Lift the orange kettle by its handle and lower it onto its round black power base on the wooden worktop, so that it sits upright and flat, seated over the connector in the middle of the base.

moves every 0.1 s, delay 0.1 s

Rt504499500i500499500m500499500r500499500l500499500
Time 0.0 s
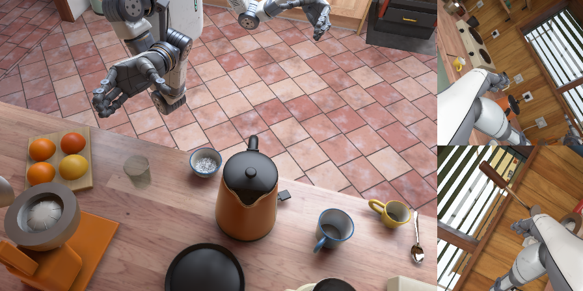C554 R461608355521482404402500478096t515488623i521606624m504606625r487607622l472604602e464682426 L555629448429490431431494572096t515512623i521394624m504394625r487393622l472396602e532679529

Rt519498499m500485501r500490501l500490505
Rt519498499i501485504m500483501r499483503l497485507
Rt519499498i502483504m499486502r497483502l496485506
Rt518500496i503482503m499483498r497483501l497484504
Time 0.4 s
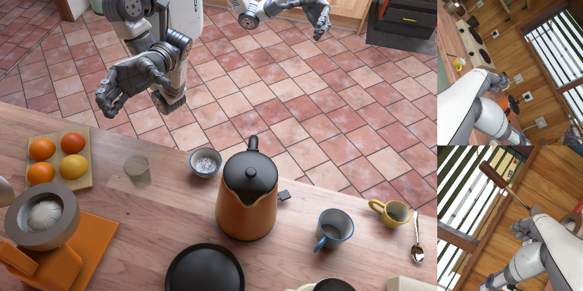C554 R461608355521482404402500478093t533486622i522597627m504591626r487593624l470592608e464682426 L555629448429490431431494572096t515512623i521394624m504394625r487393622l472396602e532679529

Rt518500496i502482501m500483498r499483499l498484503
Rt515500496i500482500m501484497r501483498l500484502
Rt513501496i499483499m501484495r502484497l502485500
Rt516502493i498483497m501485494r502484496l504486499
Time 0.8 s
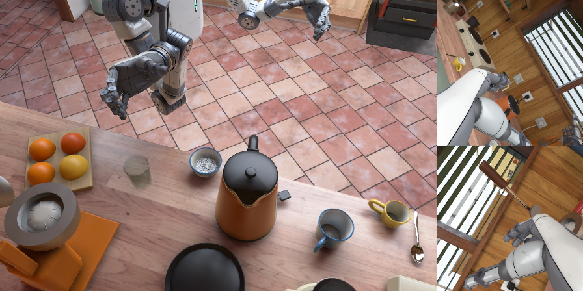C554 R461608355521482404402500478070t555486617i524572629m504571624r485571623l468571612e464682426 L555629448429490431431494572096t515512623i521394624m504394625r487393622l472396602e532679529

Rt517502492i498483496m501485493r502485495l505487498
Rt515502492i498484495m500486492r502485494l506487497
Rt513502493i498487495m500487491r502486493l505489496
Rt513503492i499492495m501488490r502487492l504492497
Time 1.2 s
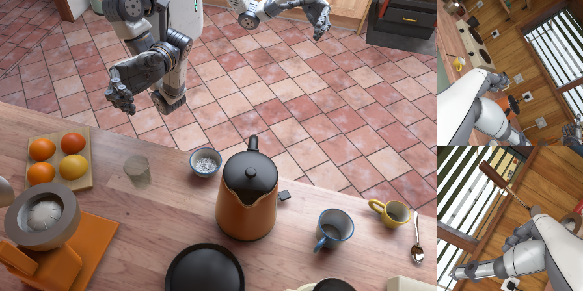C554 R461608355521482404402500478047t575489608i521551624m504551614r488551616l474553609e464682426 L555629448429490431431494572096t515512623i521394624m504394625r487393622l472396602e532679529

Rt513504491i500495496m501489490r502488491l502495497
R504502502t514505489i500496496m501490489r501489491l502496497e497501499
R511506505501499500500t513505489i500495496m500493491r501493492e492502498
R520511508501498501500t511504489i499495496m500496494r501496494l501497497e487504499
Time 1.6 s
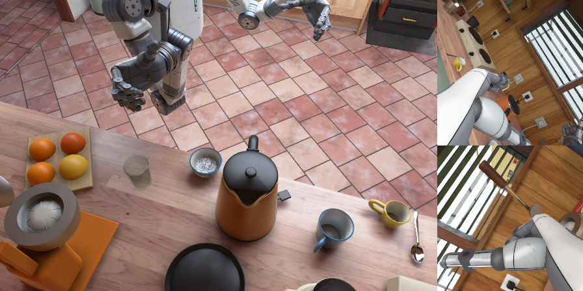C554 R463609356522482404402500478030t593494595i521543618m506537600r490535605l477546605e464682426 L555629448429490431431494572096t515512623i521394624m504394625r487393622l472396602e532679529

R528515512502497501500t511505488i499496496r500498495l501498497e486504498
R536519515502497501500t510505487i499497496r500499495l502498497e487502495
R540521517502497501500t509506487i500498496r500499495l502498497e490499491
R543524517503496501500t509506487i500498496r500499495l502497496e495498490
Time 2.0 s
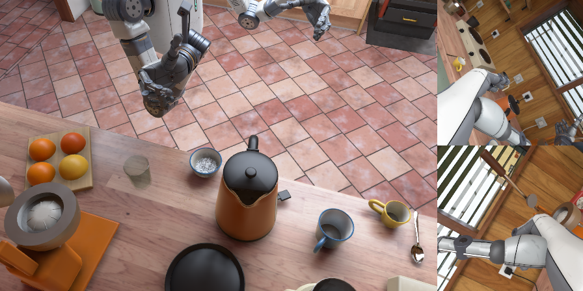C554 R476616361526485404403500474020t607501579i519537612m506534596r491532597l478543601e458683425 L555629448429490431431494572096t515512623i521394624m504394625r487393622l472396602e532679529

R542523517503495501500t507505488i500498496r500500496l503498496e505499500
R543523518503495501500t507506487i500498496l503498496e512501511
R543523518503496501500t506507486i500498496l503498496e516500516
R543523518503496501500t505507486i500498496l504498496e517499516
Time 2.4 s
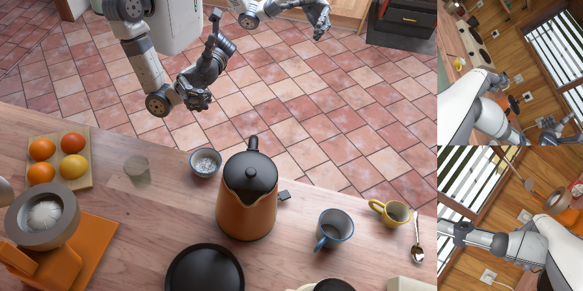C554 R495627369531490406405500468011t617508562i520534606m506534596r491532592l477539596e459683425 L555629448429490431431494572096t515512623i521394624m504394625r487393622l472396602e532680528

R543523517503496501500t504507486i500498496l503500497
R543523517503495501500t503506487i500499496l503501498e516497512
R542524517503495501500t502505491i500499496l503503500e515495505
R540527515503495502500i500499496l503504501e513493498
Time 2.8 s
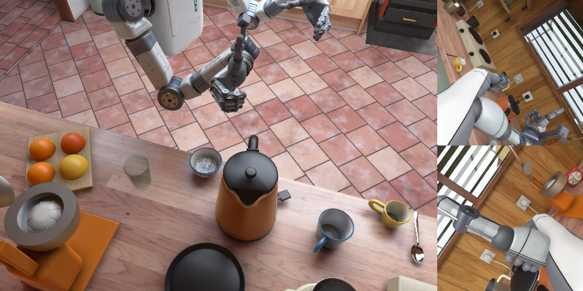C554 R514637376537494407407500463001t622517544i520532601m506534596r491532592l478534591e467682431 L555629448429490431431494572096t515512623i521394624m504394625r487393622l472396602e532679529

R539530513503496502500i500499495l503504501e513492494
R535533511502496502500l503504501e512492493
R533537509502496503500l503504501e510493494
R528541505502496503500l503504502e508494496
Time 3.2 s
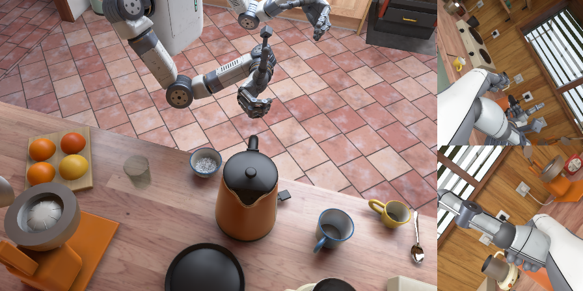C554 R531651382542498409409499458000t623519542i520531595m506534596r491532592l478534590e473679429 L555629448429490431431494572096t515512623i521394624m504394625r487393622l472396602e532679529

R524545501502496503500l503504502e507494495
R516542498501497503500l503504502e505495495
R510538495501498503500l503504502e503497497
R506530495501498502500l503504502e502498498
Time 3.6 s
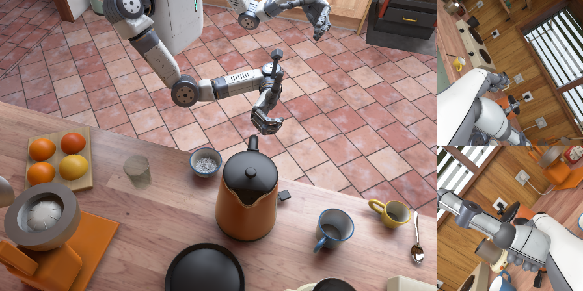C554 R540670382546501411411495454000t623519542i520531595m506534596r491532592l478534590e476676427 L555629448429490431431494572096t515512623i521394624m504394625r487393622l472396602e532679529

R503521497l503504501e501499499
R501513498501499501500l503504501
R501506499l503504502
Rl503504502
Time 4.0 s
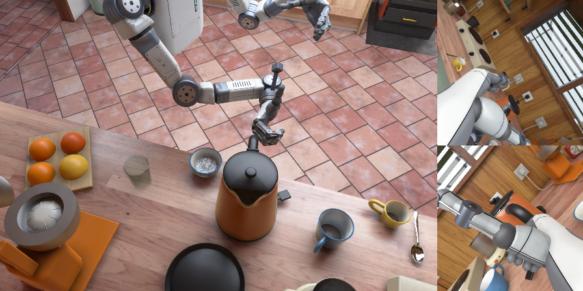C554 R541678381547502412412494453000t623519542i520531595m506534596r491532592l478534590e477676427 L555629448429490431431494572096t515512623i521394624m504394625r487393622l472396602e532679529

Rl503504502
Rl503504501
R498501497500501501500l503504501
R495504493500502501500l503504502
R491506490499504500500l503504502
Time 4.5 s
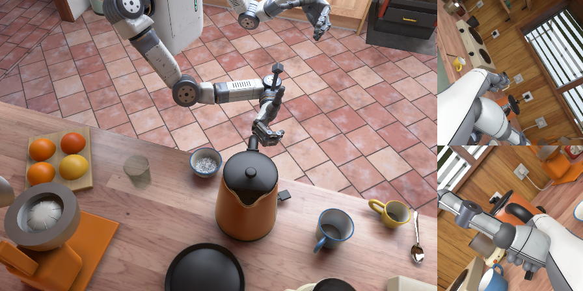C554 R541679380547503412412494453000t623519542i520531595m506534596r491532592l478534590e477676427 L555629448429490431431494572096t515512623i521394624m504394625r487393622l472396602e532679529

R487506489499505500500l503504502
R485504490500505500500l503504502
R483502491500504500500l503504502
R482501492500504500500m500501500l503504501
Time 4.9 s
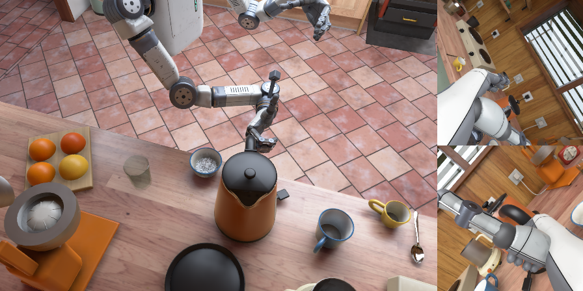C554 R535681375541502409409494459000t623519542i520531595m506534596r491532592l478534590e475676426 L555629448429490431431494572096t515512623i521394624m504394625r487393622l472396602e532679529

R481501493500504500500m500502500l503504501
R482501494500504500500m500503501l503504501
R482500493500504500500l503504502
R482500493500504500500l503504502e488506500
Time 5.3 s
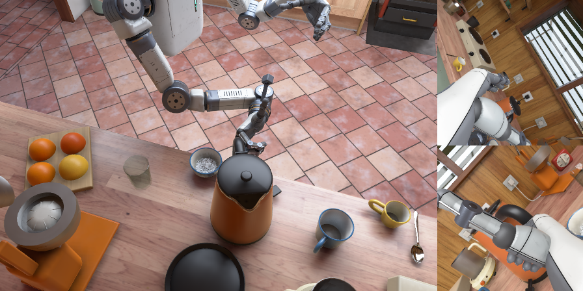C554 R527681372535503406407493465000t623519542i520531595m506536596r491532592l478534590e470678424 L555629448429490431431494572096t515512623i521394624m504394625r487393622l472396602e532679529

R482501494500504500500m500499501l503504502e488507503
R483501495500504500500m501498501l503504502e489506505
R485501495500503500500m501497500l503504502e491505504
R490500502500502500500m500497499l503504502e493505506
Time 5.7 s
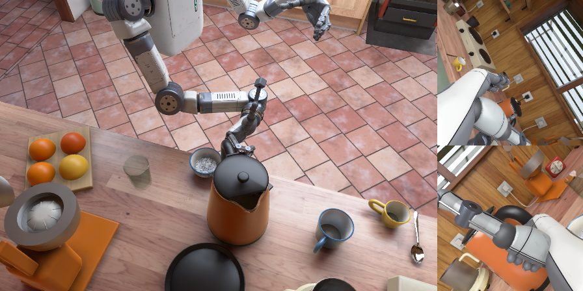C554 R519681370529503404405494471000t623519542i520531595m506534597r491532592l478534590e465681425 L555629448429490431431494572096t515512623i521394624m504394625r487393622l472396602e532679528

R494498512m499498498l503504501e495506512
R495496522m499500498l503504501e495508521
R494495529m500502500l503504501e494509528
R487493527500501500500l503504502e490509529
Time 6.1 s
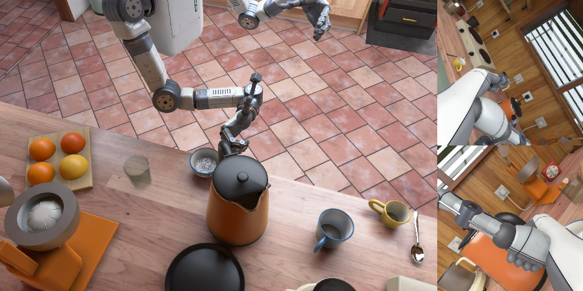C554 R515680376528503404404493472000t623519542i520531595m505532595r491532592l478534590e462684430 L555629448429490431431494572096t515512623i521394624m504394625r487393622l472396602e532679529

R478491519500503500500l503504502e484509527
R472491509499504500500l503504502e481508518
R469492501499505500500l503504502
R469492495499505500500l503504502
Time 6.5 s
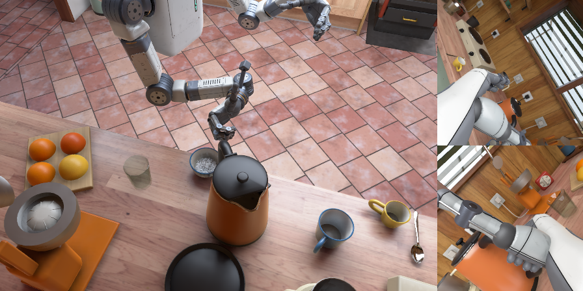C554 R506676383524503403403493476000t623519542i520531595m506534596r491532592l478534590e456688441 L555629448429490431431494572096t515512623i521394624m504394625r487393622l472396602e532680528

R469493492500505499500l503504501
R473494491500505500500l503504501
R479496493500504500500l503504502
R488498496l503504502
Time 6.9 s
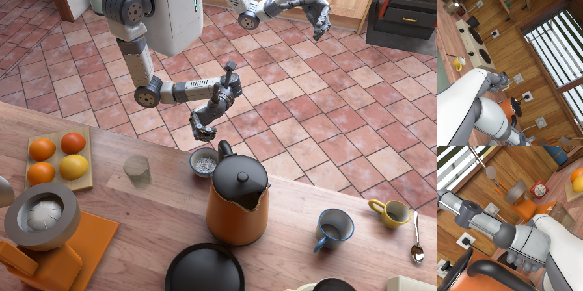C554 R493673380518503402402493482000t623519542i520531595m506534596r491532592l478534590e447689440 L555629448429490431431494572096t515512623i521394624m504394625r487393622l472396602e532680528

Rl503504502
Rl503504501
R500500500l503504501
Rl503504502
R500501495500502500500l503504502
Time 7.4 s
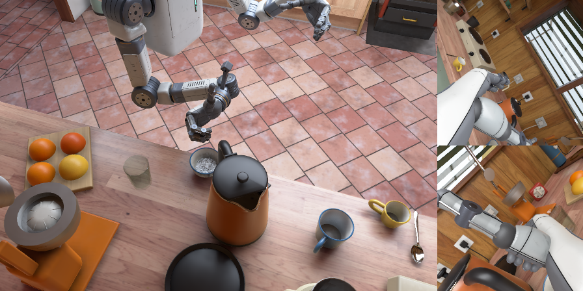C554 R491673379517503401402494483000t623519542i520531595m506534596r491532592l478534590e445689440 L555629448429490431431494572096t515512623i521394624m504394625r487393622l472396602e532679528

R499504489500504500500l503504502
R499506481500506500500l503504502
R499508475500508500500l503504502
R500509472500509500500l503504501
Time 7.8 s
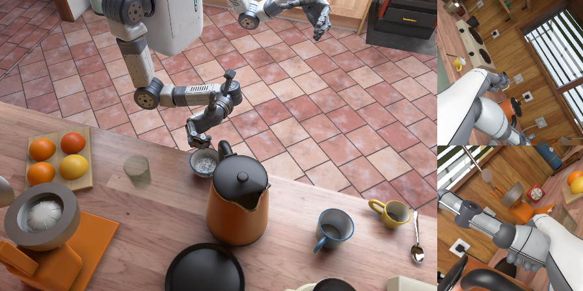C554 R490675373509502400401493490000t623519542i520531595m506534596r491532592l478534590e447689438 L555629448429490431431494572096t515512623i521394624m504394625r487393622l472396602e532680528

R501510471500510500500l503504501e521493483
R507508475500512500500l503504502e530489483
R514506483500514500500l503504502e540485486
R517503491500512499500l503504502e539485492
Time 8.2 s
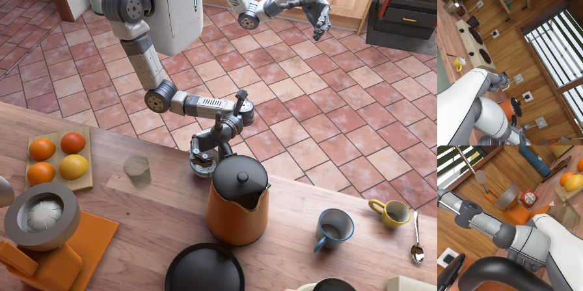C554 R491679362492502400401494508000t623519542i520531595m506534596r491532592l478534590e457685431 L555629447429490430431494572096t515512623i521394624m504394625r487393622l472396602e532679529

R514501496501509500500l503504501e532486496
R511500499501507500500l503504501e525487500
R510501500500506500500l503504502e523488502
R508501500500504500500l503504502e517491502
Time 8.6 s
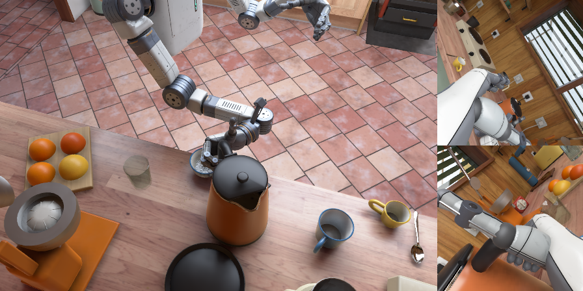C554 R496679360478502402403494522000t623519542i520531595m506534596r491532592l478534590e472679429 L555629448429490431431494572096t515512623i521394624m504394625r487393622l472396602e532679529

Rl503504502
Rl503504501
Rl503504501
Ri500500498m500500498r500499497l504503499
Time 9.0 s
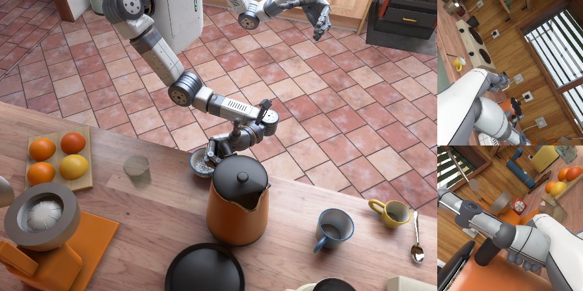C554 R497680360476502403403494524000t623519542i520531595m506534596r491532592l478534590e477677430 L555629448429490431431494572096t515512623i521394624m504394625r487393622l472396602e532679529

Ri499498494m500495489r501494488l508497492
Ri499498494m500494488l509495490
R500500500i499499494m500496489r501495488l508496490
Ri500500495m500499492r500498491
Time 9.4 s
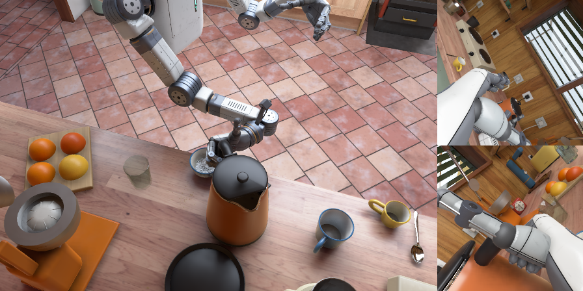C554 R498680360476502403403494524000t623519542i519529589m506529585r492527581l483530583e476677430 L555629448429490431431494572096t515512623i521394624m504394625r487393622l472396602e532679529

Ri500501496m500501494r499500493
Ri500501496m500502495r499501494l504500495
Ri500501496m500502496r499501494l503501496
Ri500501496m500502496r499501495l503501496
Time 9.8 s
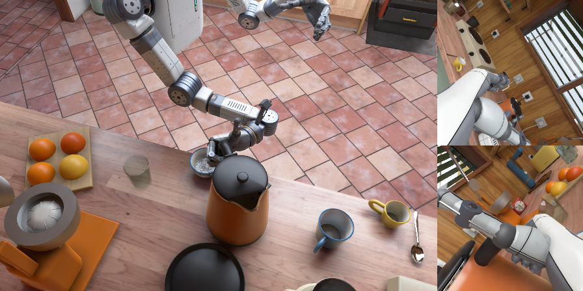C554 R498680360476502403403494524000t623519542i519530583m506530576r493528572l485529578e476677430 L555629448429490431431494572096t515512623i521394624m504394625r487393622l472396602e532679529

Ri500501496m500502496r498502495l502501496
Ri500501496m500503496r498502495l502501496
Ri500502496m500503496r498502495l502501495
Ri501502496m500503496r498502495l502501495
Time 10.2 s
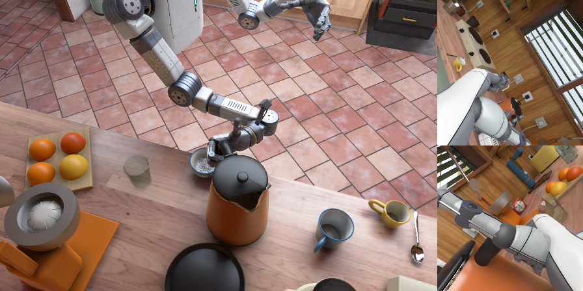C554 R498680360476502403403494524000t623519542i519532578m506534571r492531567l485530574e476677430 L555629448429490431431494572096t515512623i521394624m504394625r487393622l472396602e532679529

Ri501502496m499503496r498502496l502501495
Ri501502496m499503496r498502496l502501496
Rt492506521i500502496m499503496r498503496l501501496
Rt489513527i500502496m500503496l501501495
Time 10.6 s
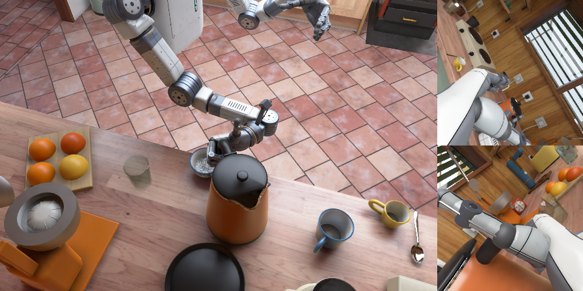C554 R498680360476502403403494524001t623520543i520535572m505537567r492533563l485531570e477677429 L555629448429490431431494572096t515512623i521394624m504394625r487393622l472396602e532679529

Rt483525530i500503496m501503497r498503496l501501495
Rt484523521i500503497m501504497l501501495
Rt484523514i500503497l501501495
Ri501503497r497503496l501501494
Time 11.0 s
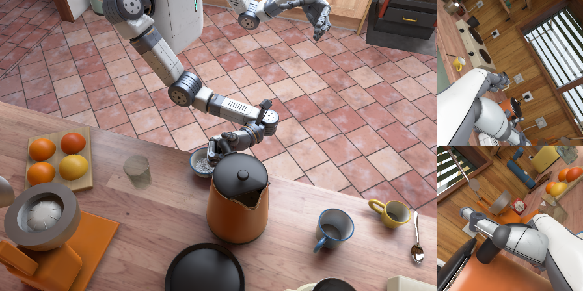C554 R498680360476503403403493524000t604545578i520538567m506538566r492535562l484532567e477677429 L555629447429490431431494572096t515512623i521394624m504394625r487393622l472396602e532679529

Ri501503497r496503496
Ri501503497l501500494
Rt496504500i501503497m500503497r496503496l501500494
hold
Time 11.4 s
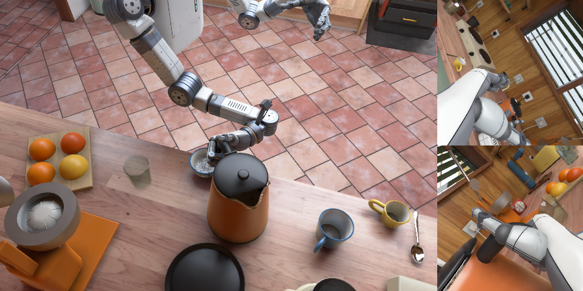C554 R498680360476503403403493524000t597555582i521540566m506539565r490535561l483532565e477677430 L555629448429490431431494572096t515512623i521394624m504394625r487393622l472396602e532679529

hold
hold
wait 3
R500498500
R500496500
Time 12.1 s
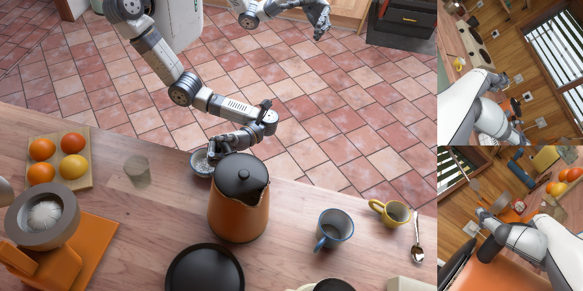C554 R498680360476503403403493524000t594558582i521540566m506539565r490534560l483532564e477677430 L555629448429490431431494572096t515512623i521394624m504394625r487393622l472396602e532679529

R500492500
R500489500t503497501i500502498m500502499r500504498
R500486501t503497500i499503496m500503497r501504499
R500484501t503497500i499502496
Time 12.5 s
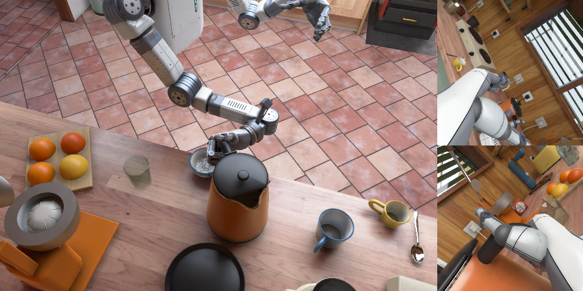C554 R498678360476503403403492524000t594558582i521540566m505539566r490535560l483532564e476677430 L555629447429490431431494572096t515512623i521394624m504394625r487393622l472396602e532679528

R500483501498500498500t501500500i500502494r500504498
R500486500i500501494m500503496r499503497
R500491500i501501493m500503495r498503497
Ri502501493r497503496
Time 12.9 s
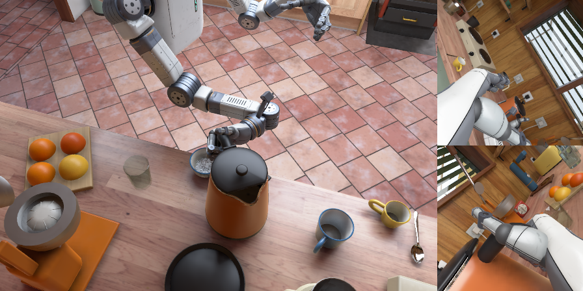C554 R498672360476503403403493524000t597556582i520540566m505539565r491536561l483532563e476677429 L555629447429490431431494572096t515512623i521394624m504394625r487393622l472396602e532679528

hold
R499498501498500498500
Rt499500500i500503499m500502499r499503497
R500498501498500498500t499498500i499504499m501503498
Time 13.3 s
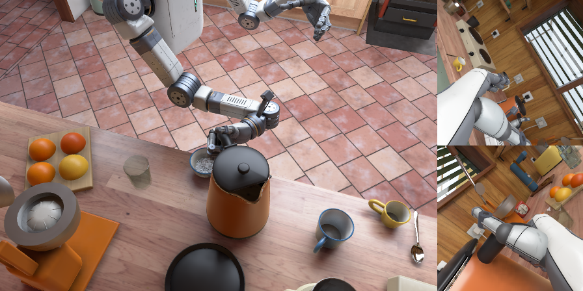C554 R498672360476503403403493524000t597556582i521539565m505539565r491535561l483532563e476677429 L555629447429490431431494572096t515512623i521394624m504394625r487393622l472396602e532679528

Rt501495500i499504499m501504498
R500497500498500498500t499501500r498503496
R498493497i501502496m501503496
R496488492498499498500t499503500i502501494m500502495
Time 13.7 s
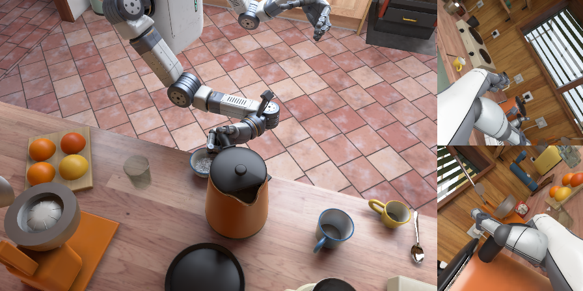C554 R498672360476503403403493524000t597553582i519541567m506540566r491535561l483532563e476677429 L555629447429490431431494572096t515512623i521394624m504394625r487393622l472396602e532679528

R492484485498498499500i502500493m500502494r497502495e491500486
R488483478498498499500e488500481
R485485469498497499500
R482489463498496499500
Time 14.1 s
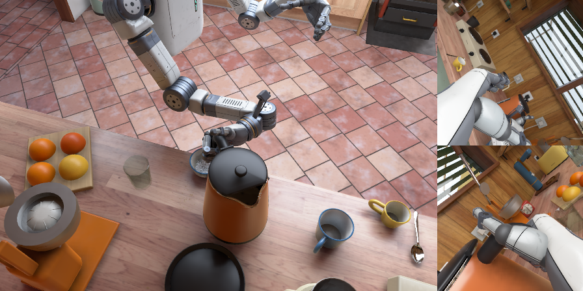C554 R495666354478502402403493522000t596556582i521540565m506539565r490535560l483531562e473677424 L555629447429490431431494572096t515512623i521394624m504394625r487393622l472396602e532679529

R480493460498496499500
R479496459499495499500
R479498458499495498500
R479500460499495498500e484495481
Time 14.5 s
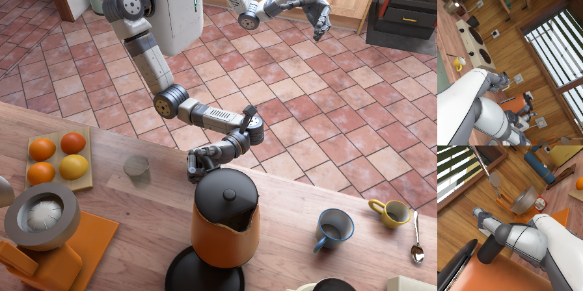C554 R487663336484501401402492516000t596556582i521539565m506539565r490535560l483531562e466677417 L555629447429490431431494572096t515512623i521394624m504394625r487393622l472396602e532679529

R481502463499496498500e485494482
R483504468499496498500
R487506474499497498500
R489507480499498498500
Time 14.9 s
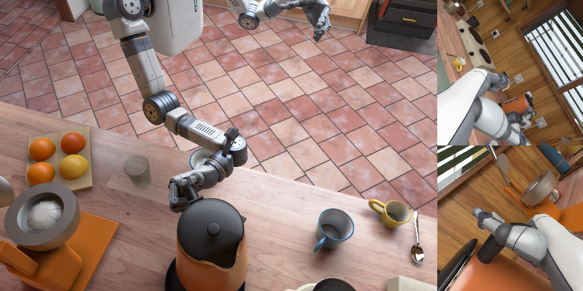C554 R479665320491501400401492509000t596556582i521539565m506539565r490535560l483531562e460674409 L555629447429490431431494572096t515512623i521394624m504394625r487393622l472396602e532680529

R493507487
R495506492499499498500
R498502497
hold
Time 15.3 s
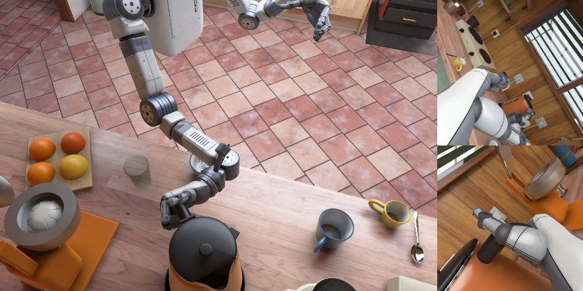C554 R475669313493501400401492507000t596556582i521539565m506539565r490535560l483531562e459673407 L555629447429490431431494572096t515512623i521394624m504394625r487393622l472396602e532680529

hold
hold
hold
hold
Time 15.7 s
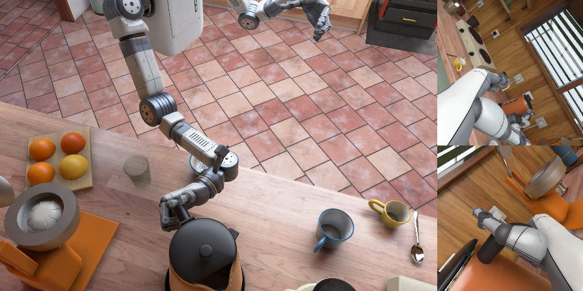C554 R475669313493501400401492507000t596556582i521539565m506539565r490535560l483531562e459673407 L555629447429490431431494572096t515512623i521394624m504394625r487393622l472396602e532680529

R500497502
hold
hold
R500497501
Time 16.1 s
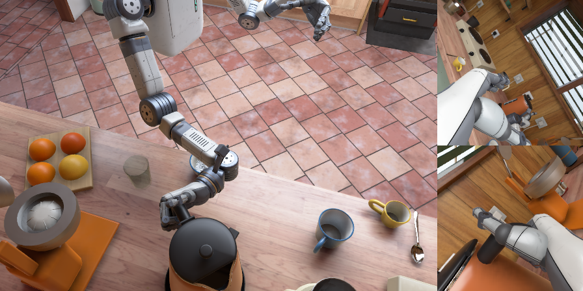C554 R475669313493501400401492507000t596556582i521539565m506539565r490535560l483531562e459673407 L555629447429490431431494572096t515512623i521394624m504394625r487393622l472396602e532680529

hold
R499498501
R499499501500500498500
R499501501
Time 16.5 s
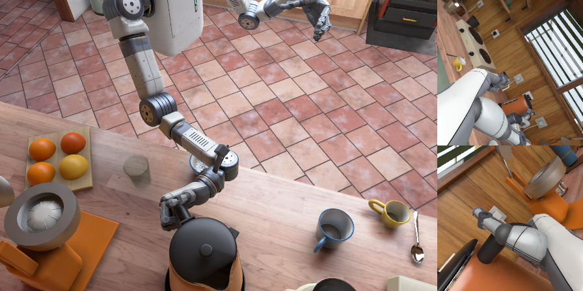C554 R475669313493501400401492507000t596556582i521539565m506539565r490535560l483531562e459673407 L555629447429490431431494572096t515512623i521394624m504394625r487393622l472396602e532680528

R499501501500500498500
R499502501500500499500
R499501502501500499500
R499501502
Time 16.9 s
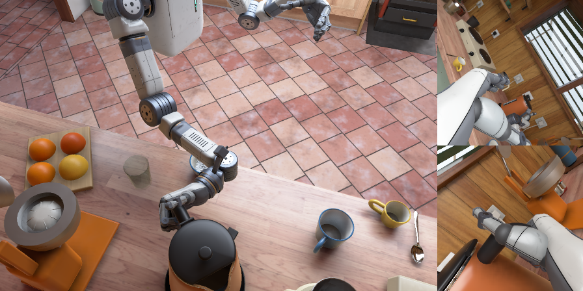C554 R475671313493503400401492507000t596556582i521539565m506539565r490535560l483531562e459673407 L555629447429490431431494572096t515512623i521394624m504394625r487393622l472396602e532680528

R499501501500500498500
R499502501
R499503501
R500503501
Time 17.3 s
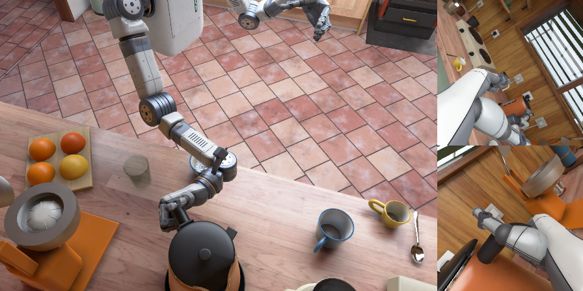C554 R474672313493505400401491507000t596556582i521539565m506539565r490535560l483531562e459674407 L555629447429490431431494572096t515512623i521394624m504394625r487393622l472396602e532680529

R500502501
R500503501500500498500
R500504501
R500504500t499501500i499504498m500503499r500504498
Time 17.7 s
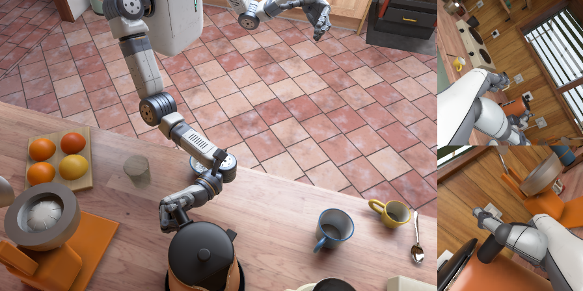C554 R474674313493505400401492507000t596556582i521539565m506539564r490535560l483531562e459674408 L555629447429490431431494572096t515512623i521394624m504394625r487393622l472396602e532679529

R500497500499500499500t496503500i499505499m500504499
R500496500500500499500t497501501i499505500r499504499
Rt496501500m499504498
Rt501499500i500503496r497503498
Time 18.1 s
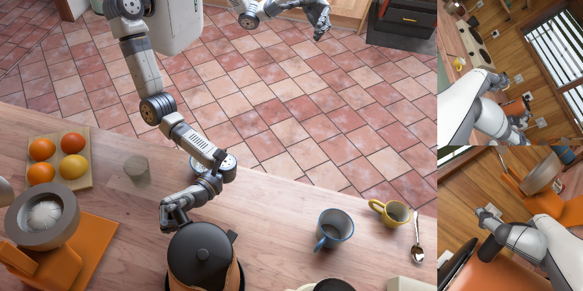C554 R474674313493504400401492506000t593558582i520541566m506540566r491535561l483532563e459674408 L555629447429490431431494572096t515512623i521394624m504394625r487393622l472396602e532680529

Rt503499500i501501495m500503496r497503497
hold
hold
R502498501t501499500m501501498r499503496
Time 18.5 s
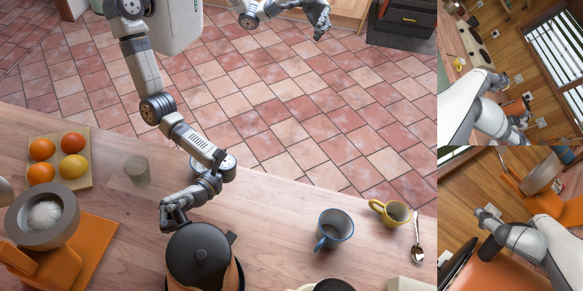C554 R474674313493504400401492507000t595557582i520541566m505540565r491535561l483532563e459674408 L555629447429490431431494572096t515512623i521394624m504394625r487393622l472396602e532680528

R503498502501500500500i501502496m501501497
R502499502i501502495m501502495r499503495
R501501502500500499500r499502495
R501502502t497502500i501501494m500502495r498502495
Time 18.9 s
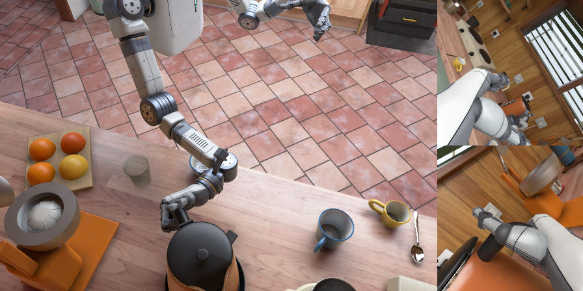C554 R475674314493505400401492507000t596556582i521541565m506539565r491535561l483532563e459674408 L555629447429490431431494572096t515512623i521394624m504394625r487393622l472396602e532680528

R501503501t498500500m499503496
R501503500
R501503500
R500502500
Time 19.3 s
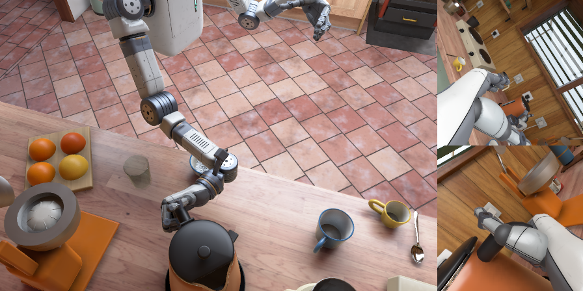C554 R475675314493504400401492507000t595557582i521540564m505539564r491535560l483531562e460674408 L555629447429490431431494572096t515512623i521394624m504394625r487393622l472396602e532680529

R500498500500500499500
hold
hold
Rt501502500i499504499m500502499r499504498
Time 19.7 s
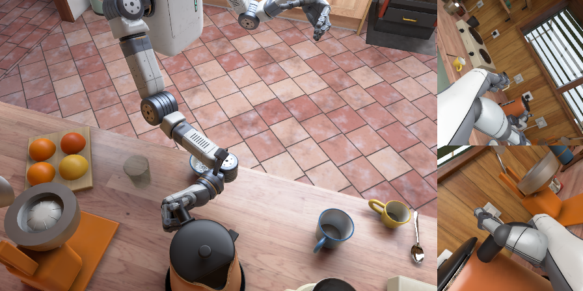C554 R475675314493504400400493507000t595556582i521540564m505539564r491535560l483531562e460674408 L555629447429490431431494572096t515512623i521394624m504394625r487393622l472396602e532680529

Rt499504500m500503499
Rt497506501i499505500m501504499r498504498
R499499499502500500500t511492482i500498504m500500508r499500509l498501509
Rt514489480i501498504m500501509r500501509l498502509
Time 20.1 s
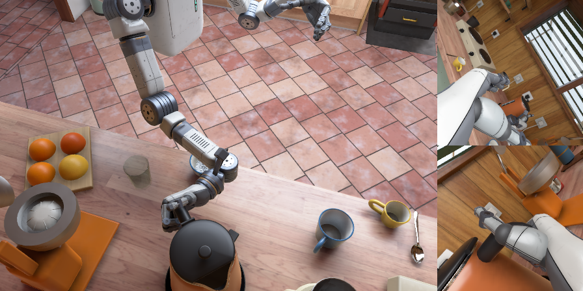C554 R475675314493504400400492506000t595559582i520541566m506540566r491535561l483532563e460674408 L555629447429490431431494572096t515512623i521394624m504394625r487393622l472396602e532680528

Rt521475477i502502508m500502509r499501510l495501509
Rt517477479i502502509m500503510r498502510l495502509
R501502500501500501500t512480483i501503509m500503510r498503510l495503509
Rt506483487i500504509m500504510r499504510l496505509
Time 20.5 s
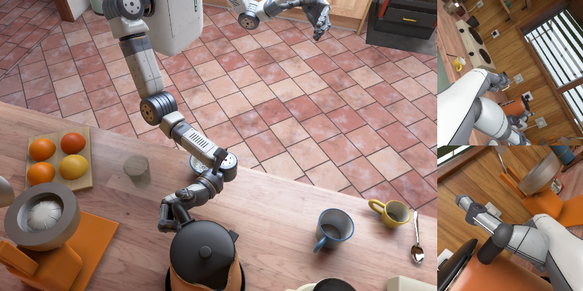C554 R475675314493505400400492506000t617537555i522542575m506541577r490536574l478533575e459674408 L555629448429490431431494572096t515512623i521394624m504394625r487393622l472396602e532679528

Ri500505509m500505510r500505510l497506508
Rt501493496i500505509m499506510r500506510l497507508
Ri500506508m499507509r500507509l498508508
Ri500507508m500508509r500508509l497508507
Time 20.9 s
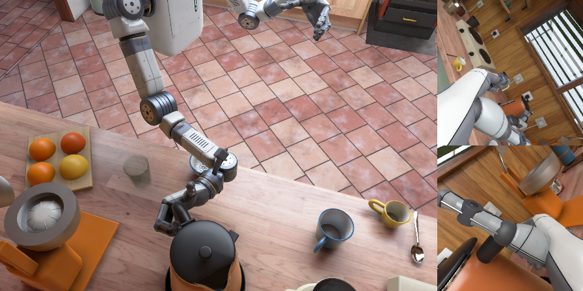C554 R475675314494505400401491506011t623520543i522547587m505547591r489542587l473540587e459674409 L555629448429490431431494572096t515512623i521394624m504394625r487393622l472396602e532680528

Ri500508508m500509509r500508509l498509507
Ri500507507m500510508r500509508l500510506
Ri500505506m500510508r500510508l500511505
R499500502i499503505m500511507r500511507l501511504
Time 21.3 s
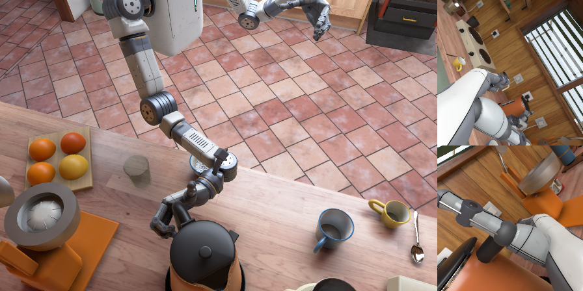C554 R475675314494506400401491506023t623519542i522556598m505558603r489553599l471552597e459674409 L555629448429490431431494572096t515512623i521394624m504394625r487393622l472396602e532680528

R496499505i499502504m500512506r500512506l500508504
R493497510499501500500i500502504m500513505r500512505l500505503
R490494515i500503505m500513505r499513505l500504503
R490488519499501499500m500509504r499510504l500504502
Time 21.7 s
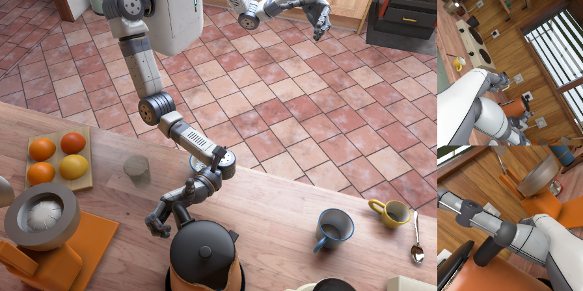C554 R474675317493505400401491506032t623519542i521560604m505574612r489568608l471563602e457676410 L555629448429490431431494572096t515512623i521394624m504394625r487393622l472396602e532680528

R491480522i500503504m500507504r500507503l500504502
R493471524i500503504m499505503r500505503l500504502
R497463522i500503504m499505503r500504503l500504502
R501461519i500503504m500505503r500504503l499504502e498500499
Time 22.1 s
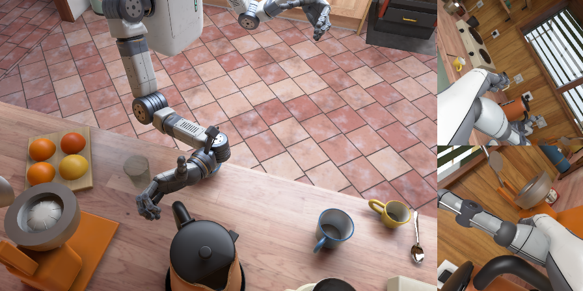C554 R470666326493505400401492507040t623519542i521563610m505585618r488579613l471569605e451681416 L555629448429490431431494572096t515512623i521394624m504394625r487393622l472396602e532680528

R503462516i500503504m500504503r500504503l499504502
R503468512i500503504m500504503r500504502l499504501
R503476509i500504503m500504502r500505502l500505501
R502486505499500500500i500504503m500505502r500505502l500505501
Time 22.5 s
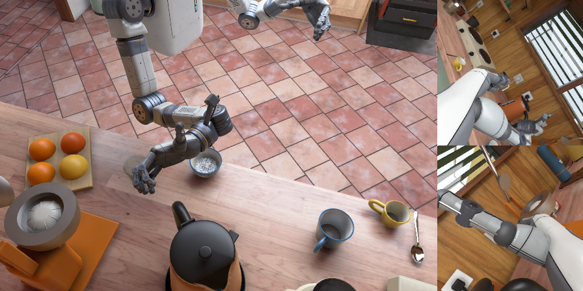C554 R471650333493505400401492507045t623519542i521568615m504591622r488585617l470574607e452680415 L555629448429490431431494572096t515512623i521394624m504394625r487393622l472396602e532680528

R501494501i500504503m500505502r500505502l500504501
R500498500i500504503m500505502r500505502l500504500
Ri500504503m500504502r500505502l499505500
Ri500504503r500505501
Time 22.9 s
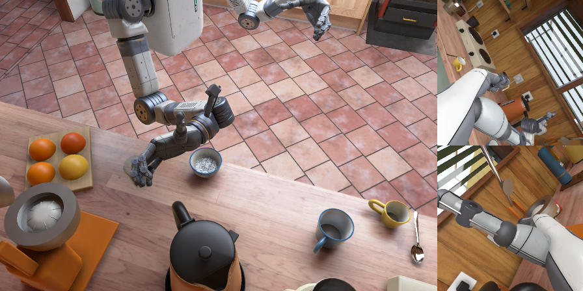C554 R471646334493504400401492507051t623519542i521573619m504597624r488592620l470580608e453680414 L555629448429490431431494572096t515512623i521394624m504394625r487393622l472396602e532680528

Ri500505502m500501500r500505501l499504500
Ri500505502r500505501l500504500
R500501499i500505502l500504500
Ri500505502l500504500
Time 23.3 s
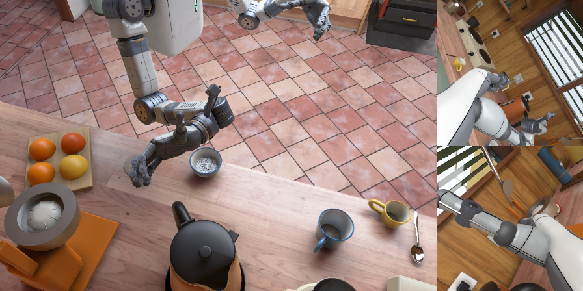C554 R471646335493504400401492507056t623519541i521580623m504600625r488599622l469587608e453680414 L555629448429490431431494572096t515512623i521394624m504394625r487393622l472396602e532680528

R500501499i500505501l499504499
Ri500505501l499506498
Ri500505501l499506498
Ri500505501l500503499
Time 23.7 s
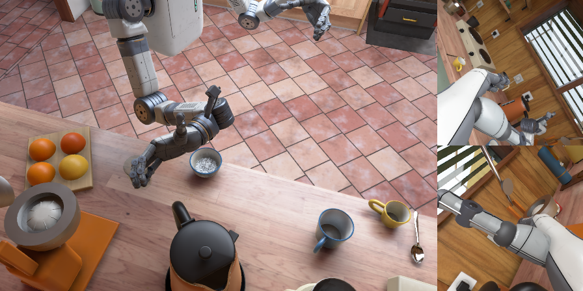C554 R471647334493504400401492507059t623519541i521586625m504600625r488600622l468593607e453680414 L555629448429490431431494572096t515512623i521394624m504394625r487393622l472396602e532680528

Ri500505500l500503499
Ri500505500
Ri500505500
Ri500504500
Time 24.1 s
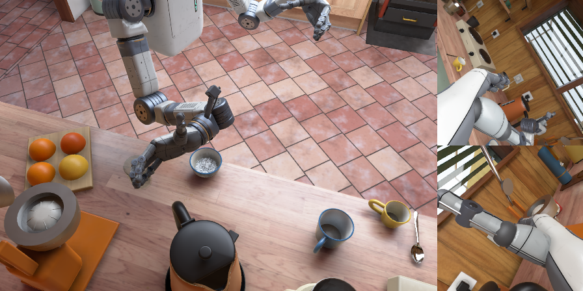C554 R471647334493504400401492507063t623519541i521594626m504600625r488600622l468598605e453680414 L555629448429490431431494572096t515512623i521394624m504394625r487393622l472396602e532680528

Ri500504500
Ri500503500
hold
hold
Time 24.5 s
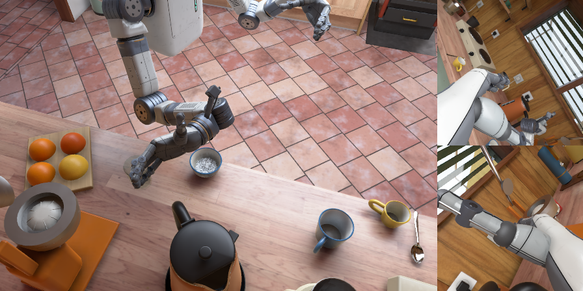C554 R471647334493504400401492507066t623519541i521600626m504600625r488600622l468598605e453680414 L555629448429490431431494572096t515512623i521394624m504394625r487393622l472396602e532680529

hold
hold
hold
hold
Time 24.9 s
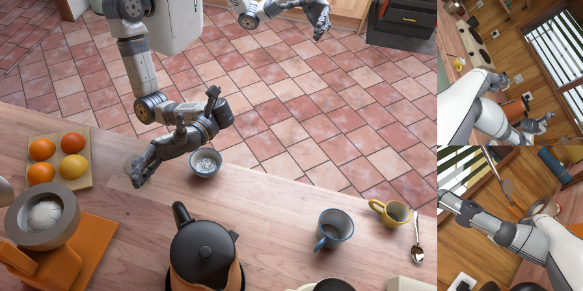C554 R471647334493504400401492507066t623519541i521600626m504600625r488600622l468598605e453680414 L555629448429490431431494572096t515512623i521394624m504394625r487393622l472396602e532680529

done
